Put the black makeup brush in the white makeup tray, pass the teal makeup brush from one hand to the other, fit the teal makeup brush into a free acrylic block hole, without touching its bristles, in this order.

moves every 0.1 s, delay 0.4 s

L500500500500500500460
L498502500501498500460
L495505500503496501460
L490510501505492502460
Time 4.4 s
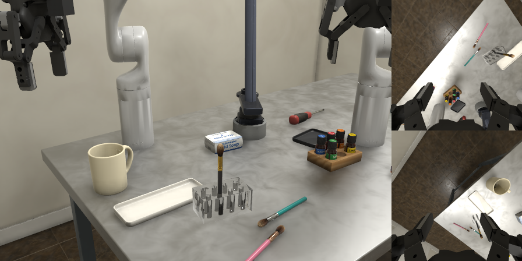C522 R445530383501600498515502599085e463436459 L569530401496600497402497520085e619434464

L485514500507487504476
L481517500509485504500
L481518500510485504500
L480517501510485504500
L481517500510484504500
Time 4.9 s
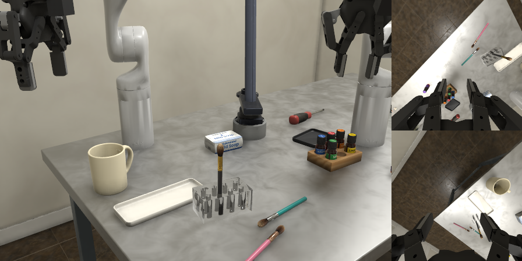C522 R445530383501600498515502599085e463436459 L566533401494600502401494511036e618435461

L480518501509485505500
L480518500509485505500
L480518500510484505500
L480517499509484504500
L480517499509484504500
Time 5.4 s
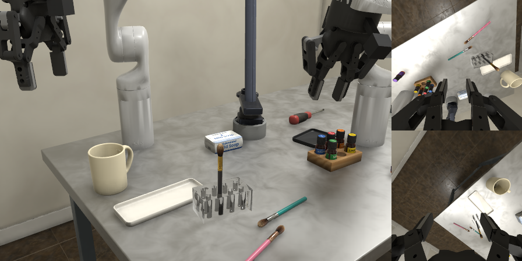C522 R445530383501600498515502599085e463436459 L555543401483597518403487479036e614440448

L479518500509485505500
L479518499509485505500
L479517498510484505500
L479518499510484505500
L479519498509484504500
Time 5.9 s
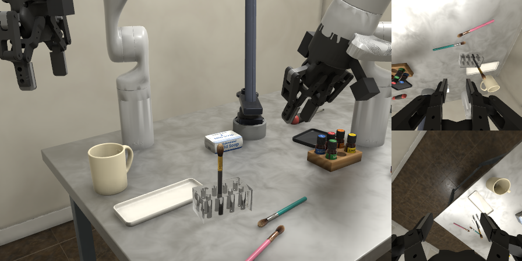C522 R445530383501600498515502599085e463436459 L544552401469591528415487449036e611447438

L479518498509485504500
L480517499509485505500
L482515499508486504500
L485512499506489503500
L489509499504492503500
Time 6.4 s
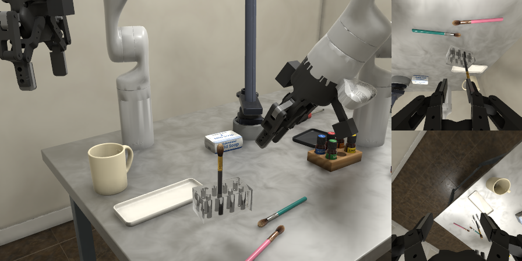C522 R445530383501600498515502599085e463436459 L532563400453582532435493424036e610454428

L494506500503495502500
L497502500
hold
hold
hold
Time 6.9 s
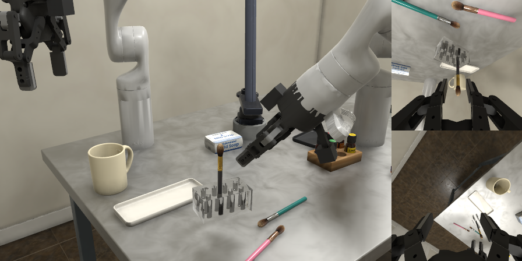C522 R445530383501600498515502599085e463436459 L523570400442575531453500412036e609460421

L497503501
L493507502
L489514506
L486517508
L484519509
L486517507
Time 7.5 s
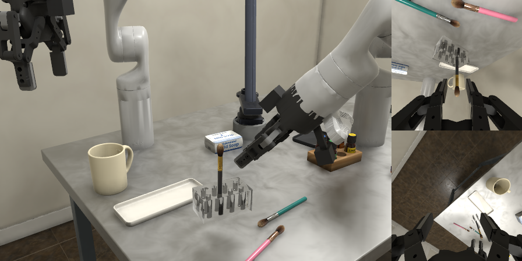C522 R445530383501600498515502599085e463436459 L523570400441575531454500411036e609460421

L490513505500499500500
L494507502
L497503501
L499501501
hold
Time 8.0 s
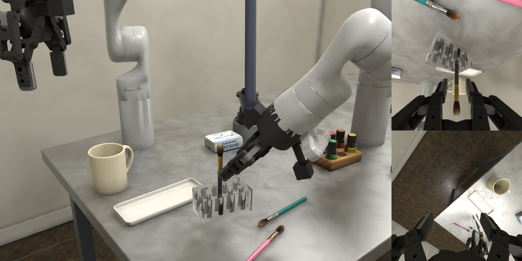C522 R445530383501600498515502599085e463436459 L515579403441575531453500412036e604465417

hold
hold
L500500500500500500464
hold
hold
hold
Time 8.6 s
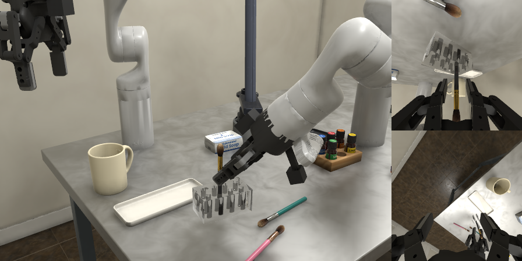C522 R445530383501600498515502599085e463436459 L514581404441575531454500411036e603466417

hold
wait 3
L500495500
L500489500
L500480499
L500475500
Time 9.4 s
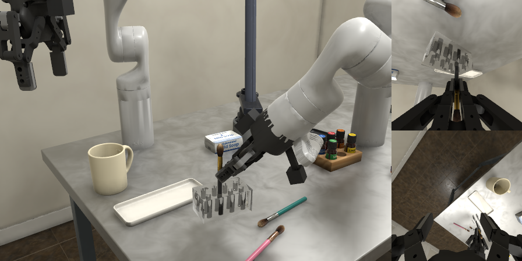C522 R445530383501600498515502599085e463436459 L514581404441575531454500411007e603466417

L500472500
L499475501498501500500e504487512
L498482502494504500500
L496491502490506500500
L495499504487508501500
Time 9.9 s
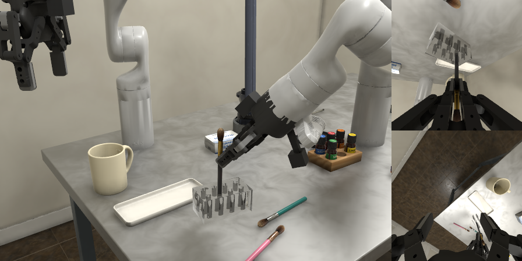C522 R445530383501600498515502599085e463436459 L514572404441575530454500411007e604462421

L495503504485509501500
L494504504484509501500
L494504505484509501500
L494504505483509500500
L494504503483509500500
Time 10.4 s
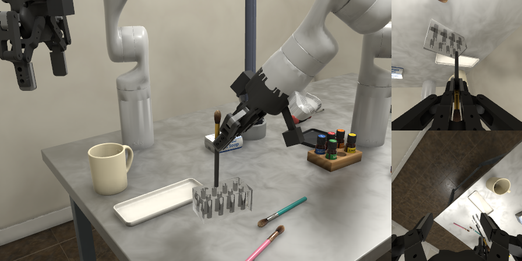C522 R445530383501600498515501599085e463436459 L512566406443579522444482419007e604454429

L494503504484509501500
L495504504484509501500
L494503504483508501500
L493504505484509501500
L493504505484509500500
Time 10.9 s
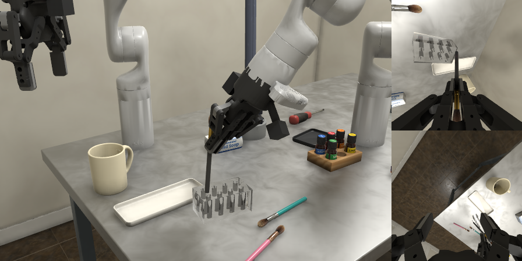C522 R445530383501600498515501599085e463436459 L508569408445583507431459440007e602450434

L494505503484509500500
L493505504484509500500
L494506504484509499500
L493506505484510499500
L493506504485510498500
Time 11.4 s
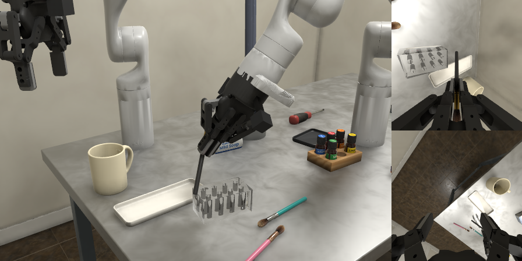C522 R445530383501600498515502599085e463436459 L505571410444582493424445465007e600448438

L493507504485510498500
L493508505485510498500
L492509505485510497500
L492508504485511497500
L492508504486511497500
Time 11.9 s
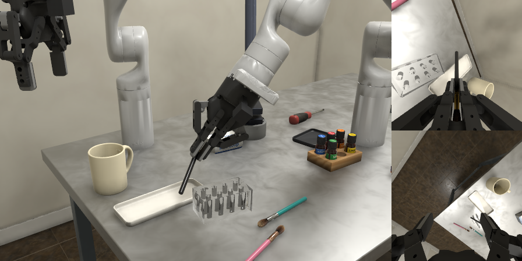C522 R445530383501600498515502599085e463436459 L501574412443579480419441498007e594448442

L492509504486510496500
L490510505486511495500
L491511504485511495500
L491511504486511495500
L491511505486511495500
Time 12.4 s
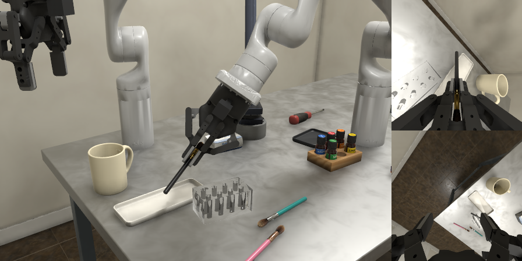C522 R445530383501600498515501599085e463436459 L497579414441575470419449530007e582449447

L491511504486510495500
L491512504486510494500
L490511504486511494500
L490511504486511495500
L491510504487509495500
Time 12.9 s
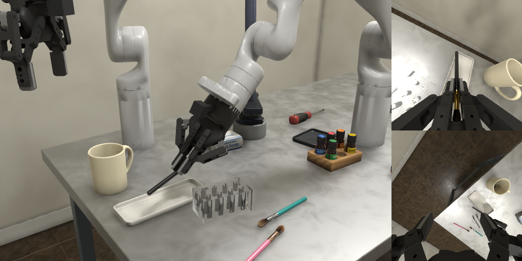C522 R445530383501600498515501599085e463436459 L491585417441572463425469559007e567453455

L493508503489508496500
L495505502492505497500
L498504501496503498500
L498502501
hold
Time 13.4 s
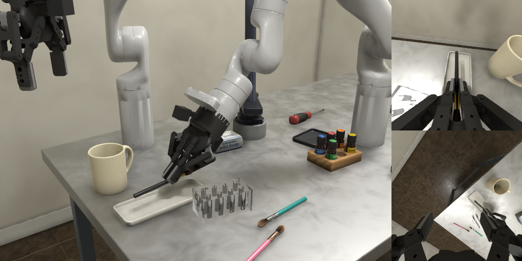C522 R445530383501600498515501599085e463436459 L486591419440567456438496578007e551461467

hold
hold
L500502500
L500506500499500500500
L501511500
L500514500e489513498
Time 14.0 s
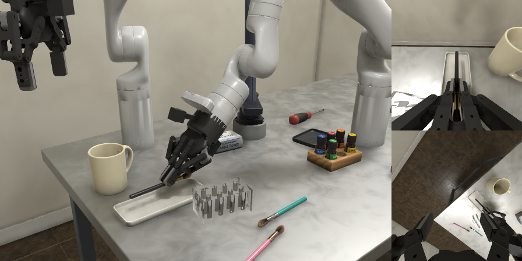C522 R445530383501600498515502599085e463436459 L485592419440567456440500580007e549463468

L500514500e490513497
L500512500e492511496
L500508500e495507497
L500505500e497504498
L500502500e499502499
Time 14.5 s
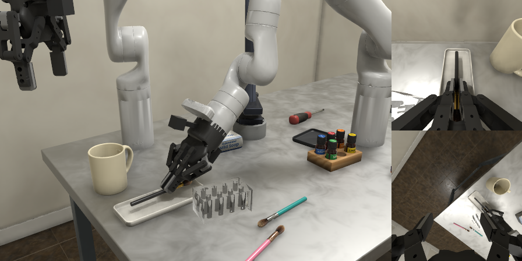C522 R445530383501600498515502599085e463436459 L485597419440566455440500580007e546466468

Le499501500
hold
hold
L500500500500500500520
hold
hold
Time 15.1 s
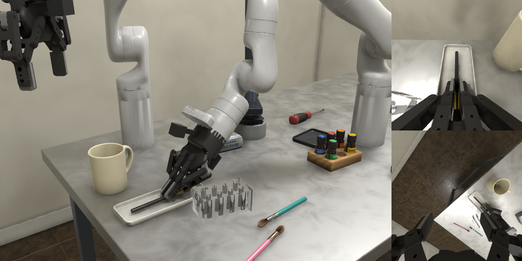C522 R445530383501600498515502599085e463436459 L485600419440566455440500580007e543470467

hold
hold
hold
hold
hold
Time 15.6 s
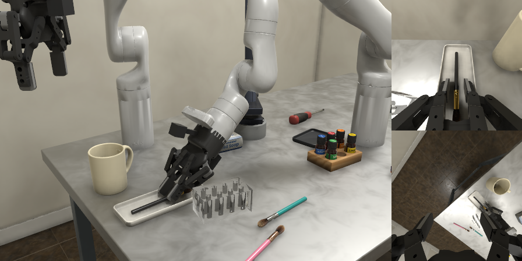C522 R445530383501600498515502599085e463436459 L485600419440566455440500580028e543470467

L502493501
L504485503
L507475504
L512471505501500499500
L521472502502500498500
L531479500503500496500
L542488497505499494500
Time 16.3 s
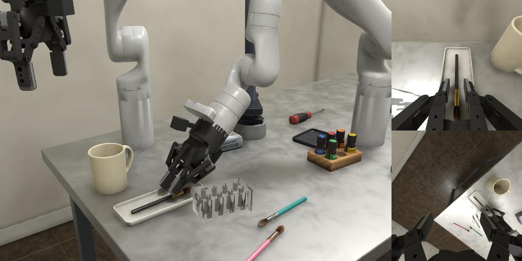C522 R445530383501600498515502599085e463436459 L487594420440566455440500580028e548464469

L548494496506499493500
L554499494506499492500
L555500495506499492500
L555501494507499492500
L555502494507499492500
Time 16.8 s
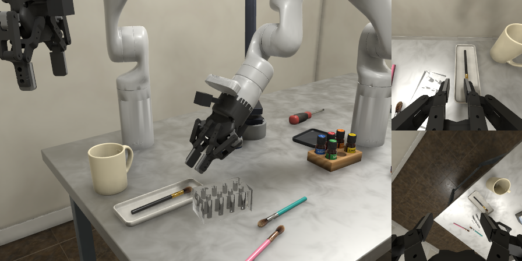C522 R445530383501600498515502599085e463436459 L506584420446574459439500579028e566449467

L554503493507499492500
L551504494506499493500
L545504494505499494500
L535503496505499495500
L523501496503499496500
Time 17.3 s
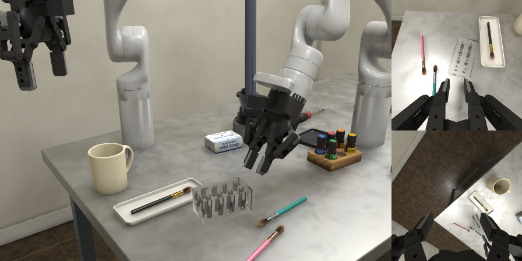C522 R445530383501600498515502599085e463436459 L533584417458584466438500578028e584443460

L514502498
L506501499501500499500
hold
hold
hold
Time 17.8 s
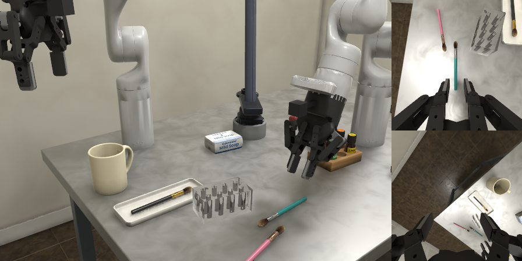C522 R445530383501600498515502599085e463436459 L553586415466590472437500577028e601440454

L499505499
L497511499
L496518498
L495523496
L495524496
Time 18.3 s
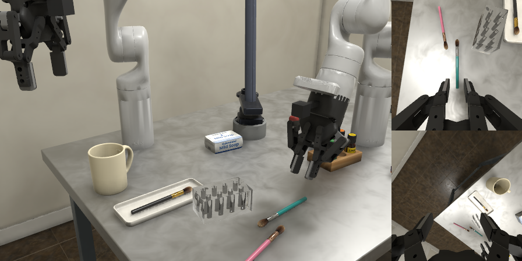C522 R445530383501600498515502599085e463436459 L554586414467590473436500577028e602440453

L496520497
L498515498
L499511499
L499506499e490505498
L500504500
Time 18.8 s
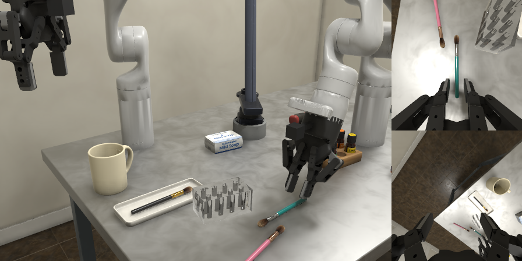C522 R445530383501600498515502599085e463436459 L551598413467590473437500577028e590448443

hold
hold
hold
L500500500500500500472
hold
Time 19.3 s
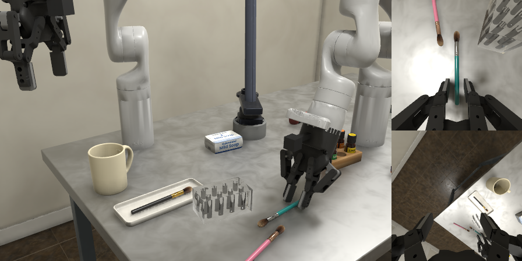C522 R445530383501600498515502599085e463436459 L551601412467590473437500577028e586451441

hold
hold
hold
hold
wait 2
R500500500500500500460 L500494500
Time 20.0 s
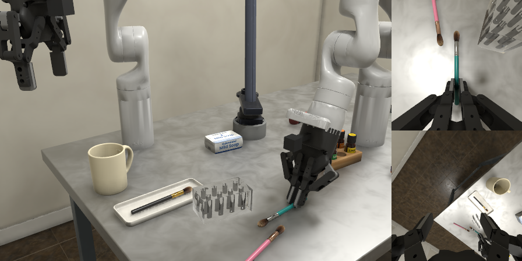C522 R445530383501600498515502599085e463436459 L551601412467590473437500577008e585451441

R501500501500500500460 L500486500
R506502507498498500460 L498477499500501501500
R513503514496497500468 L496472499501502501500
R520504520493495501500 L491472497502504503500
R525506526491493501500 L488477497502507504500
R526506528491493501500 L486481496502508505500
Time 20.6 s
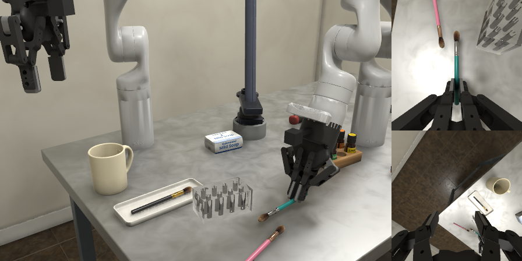C522 R446531383501600498514502599058e463436459 L551597412467590473437500577008e588449444

R525506525492494501500 L484484495503508506500
R524505522492494501500 L483486494503509507500
R525506521492494500500 L482485494503510508500
R531508521491493500500 L479483494503512509500
R536510521490492501500 L476481493504513510500e551534462
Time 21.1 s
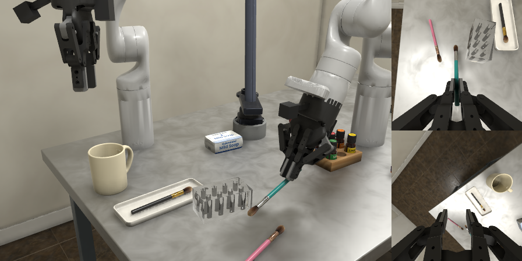C522 R458534396501599484503515599037e461430480 L545584411459589478445495583007e608443445

R539511517489492501500 L475480492504513510500e546540462
R540512513488492501500 L474479492504513510500e543546461
R536511508490492501500 L479481493503511509500e532543467
R530509504492493500500 L483486495503509507500e521536474
R527509502493494500500 L484488495503508507500e514532478
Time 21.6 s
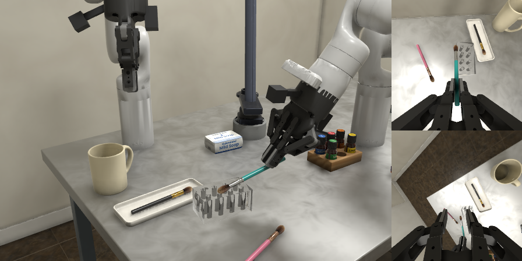C522 R477539407503594466489534593037e453429502 L533574407442581495467483593007e637457425

R526509501493495500500 L486489496502508506500e510529481
R523508501494495501500 L488490497502507505500
R521507501494496501500 L489491497502505504500
R519506500495496500500 L491492498501505504500
R515505500496497500500 L493495499501504503500
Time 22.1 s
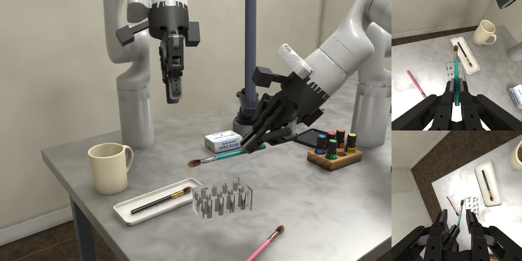C522 R494545410507588452477548585037e452429501 L523565404433573510487476596007e648476411

R510503500497498500500 L495497498501503502500
R505502500 L497498499
L499499500
hold
hold
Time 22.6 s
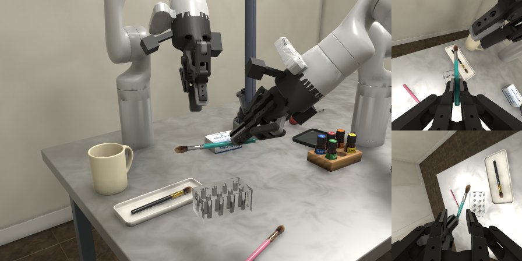C522 R502548410509584446472554579037e455429497 L519562403429569516496473596007e649483407

hold
L500500500500499503500
L501500500499498506500
L502501500499497511500
L502500500499497515500
L503500501500496517500
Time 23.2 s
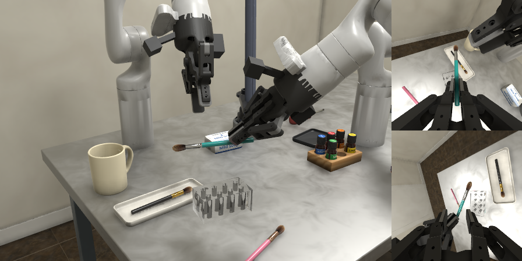C522 R503548410510583446471555579037e456429497 L519561403429568517497473596007e649485406

L502499501500496516500
L502499500499497514500
L502499500499498511500
L501500500500498507500
L500500501500499504500
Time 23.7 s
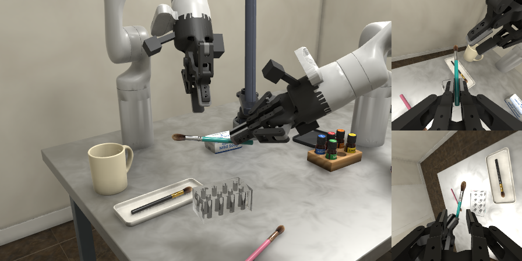C522 R503548410510583445471555579037e456429497 L520561403412547511498473596007e665503404

hold
L501500500500500501500
hold
hold
R500503498
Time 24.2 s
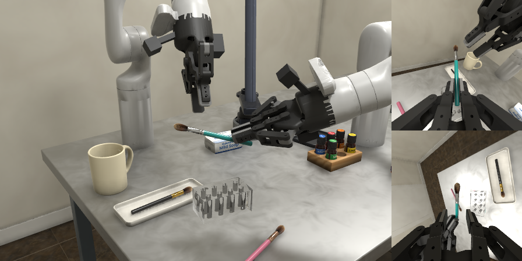C522 R503548410510583445471555579037e456429497 L520561404407536508498474597007e671515404

R500507495
R499513491
R499517488
R499518488
R499516489
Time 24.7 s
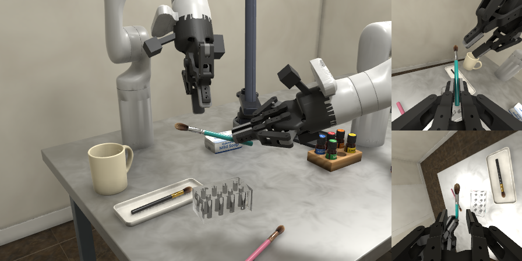C522 R503550409509583446471555579037e457429495 L520561404407535508499474597007e671516404

R500512492
R500508495
R501503498500500499500
R499501500
hold
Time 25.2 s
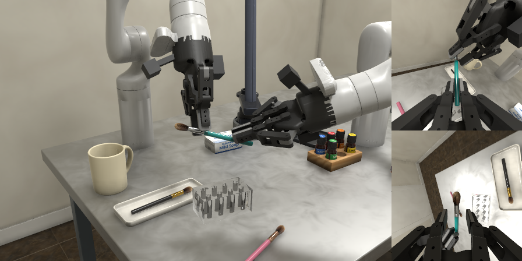C522 R502558403509584446471554579037e463430486 L520561403407536508499474597007e671516404

hold
hold
hold
R500500500500500500463
hold
hold
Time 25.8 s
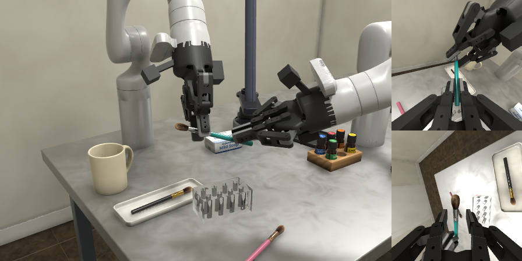C522 R502559402510583446472555579037e465430484 L520561403407535508499474597007e671516404

hold
hold
hold
hold
hold
L500500499500500500526
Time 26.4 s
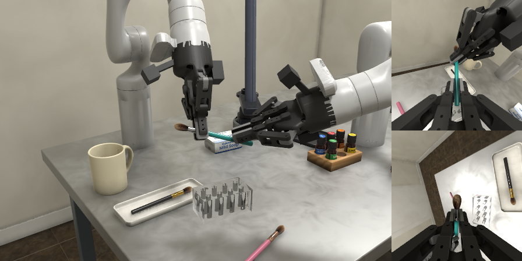C522 R502559402510583446472555579007e465430484 L520561404407535508499474597007e671516404

hold
hold
L500500500
hold
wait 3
L504496500
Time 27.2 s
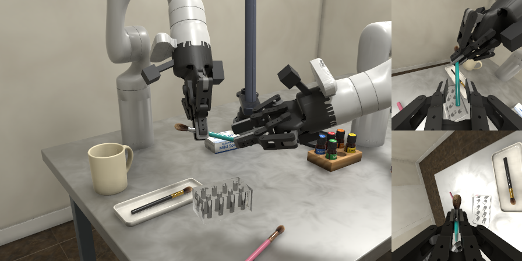C522 R502559403510583446472555579007e465430484 L520561403407535508499474597034e671516404

L510492499
L516489497500500498500
L518490496500501495500
R500499500499499503500 L514494492500502491500
R500499499498499507500 L508501489500502487500
R501499499497498512500 L504506489499503483500
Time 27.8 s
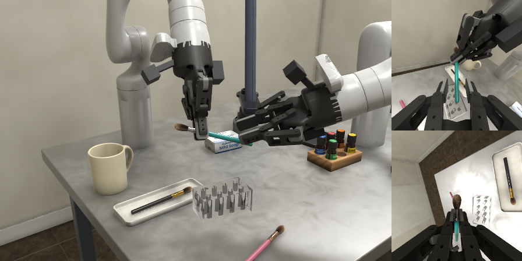C522 R502559402510583446472555579007e465430484 L523559403407536508498474597034e674516405

R501498499496497516500 L502509488499504481500
R502497499495497518500 L502509488499503482500
R502498499495497519500 L502508489499502483500
R502498499494497519500 L501505491499502487500
R501499500495497518500 L500503494500501491500
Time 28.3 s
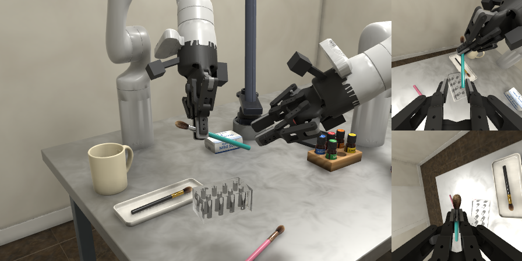C522 R503559402498582443460552575007e470431482 L529559397420559512496476597034e667494409

R502500499495497518500 L500502497500500495500
R502501499495497518500
R502501501494497519500
R502502501494497519500 L500500500
R502502501495497518500
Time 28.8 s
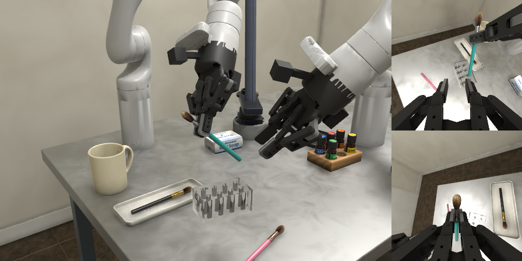C522 R503558402476572435439541568007e484435475 L530562393434574513494477597034e654483409

R501503501495497518500
R502504501495497518500
R503504501495497519500
R503504501495497518500
R502505501495497516500
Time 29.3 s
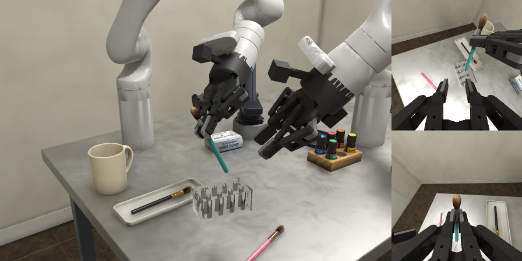C522 R504558402459556428425526562007e501442471 L530562393435574513494478597034e654483409

R501507501496498513500
R501508501497498509500
R501508501499499505500
R500508500
R500506500
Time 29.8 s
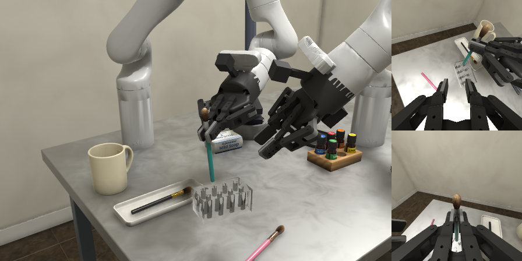C522 R505561403449534421417505556007e522457470 L530562393435574513494478597034e654482409

R500504500500500500500
hold
hold
hold
hold
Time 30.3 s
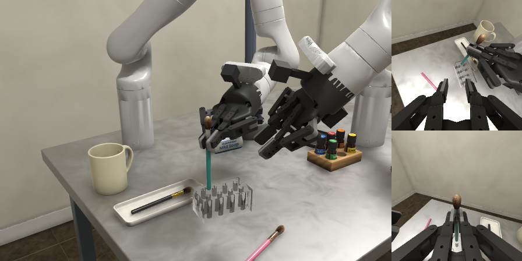C522 R506564403448529420416500555007e530464470 L530562393435574513494478597034e654482409

hold
R499501500
R499502500500500501500
R500504500
R500506500
R500506500
R500506499
R500506500
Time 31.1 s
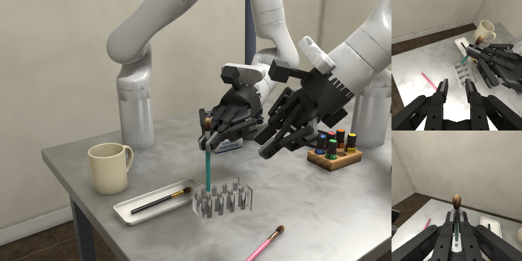C522 R506565403447529420416499555007e531465470 L530562393434574513494478597034e654482409

R499507500
R500510500
R500513500
R500515500
R501516500
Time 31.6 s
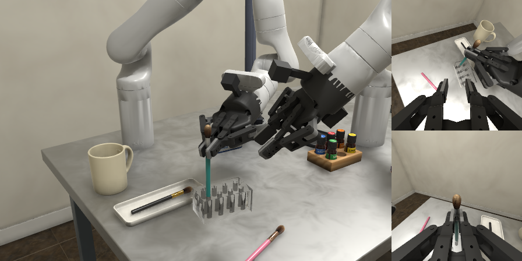C522 R506569403447529420416500555007e533468469 L530562393435574513494478597034e654482409

R501514500
R500511500
R500506500
R500503500
hold
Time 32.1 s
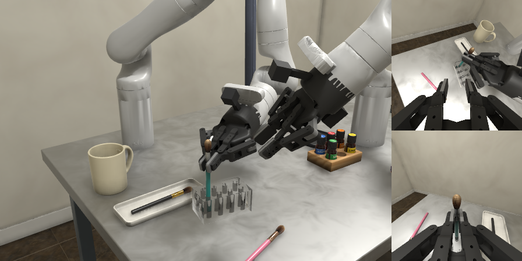C522 R506577403447529420416499555007e539476467 L530562393435574513494478597034e654482409

hold
R500500500500500500538
hold
hold
hold
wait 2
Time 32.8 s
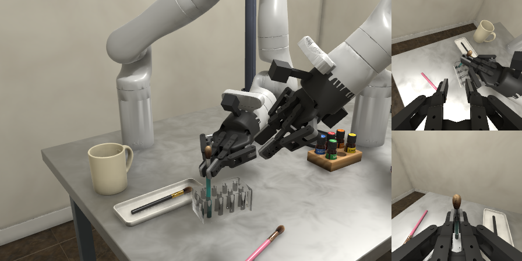C522 R506579403447529420416499555007e540478467 L530562393434574513494478597034e654482409

R500500501
R504497506
R509492514
R516487524
R520483531
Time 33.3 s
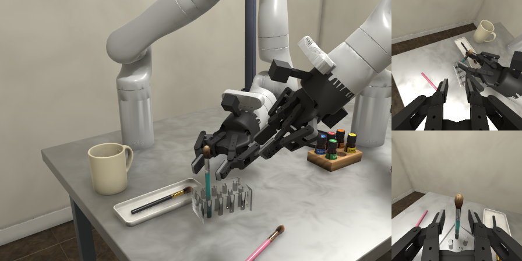C522 R506579403447529420416499555045e540478467 L530562393434574513494478597034e654482409

R523481534
R521483532
R516487524
R509492514
R504496506
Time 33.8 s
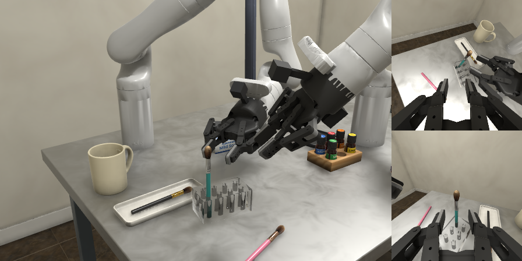C522 R513572415448529420416500554045e539471477 L530562393434574513494478597034e654483409

hold
hold
hold
hold
hold
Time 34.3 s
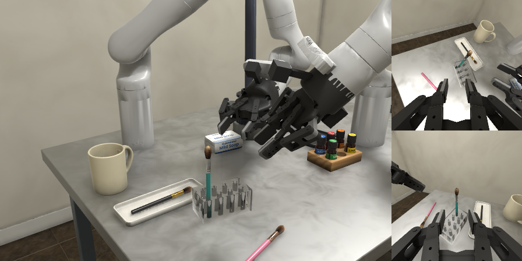C522 R519567424448529420416500555045e538469482 L530562393434574513494478597034e654483409

hold
hold
hold
hold
hold
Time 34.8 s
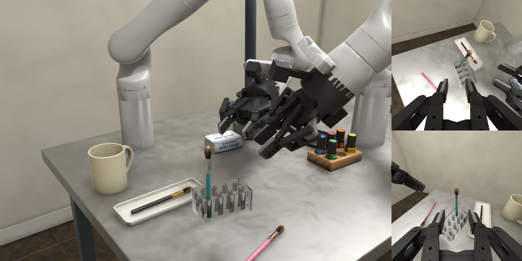C522 R519567424447529420416499555045e538469482 L530562393434574513494478597034e654482409

hold
hold
hold
hold
hold
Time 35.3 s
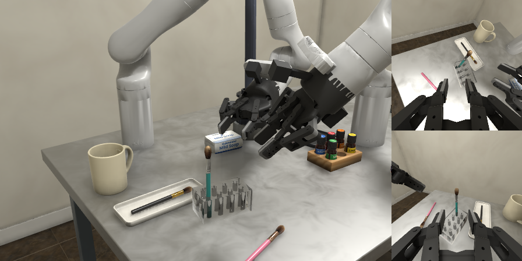C522 R519567424447529420416499555045e538469482 L530562393435574513494478597034e654482409

done
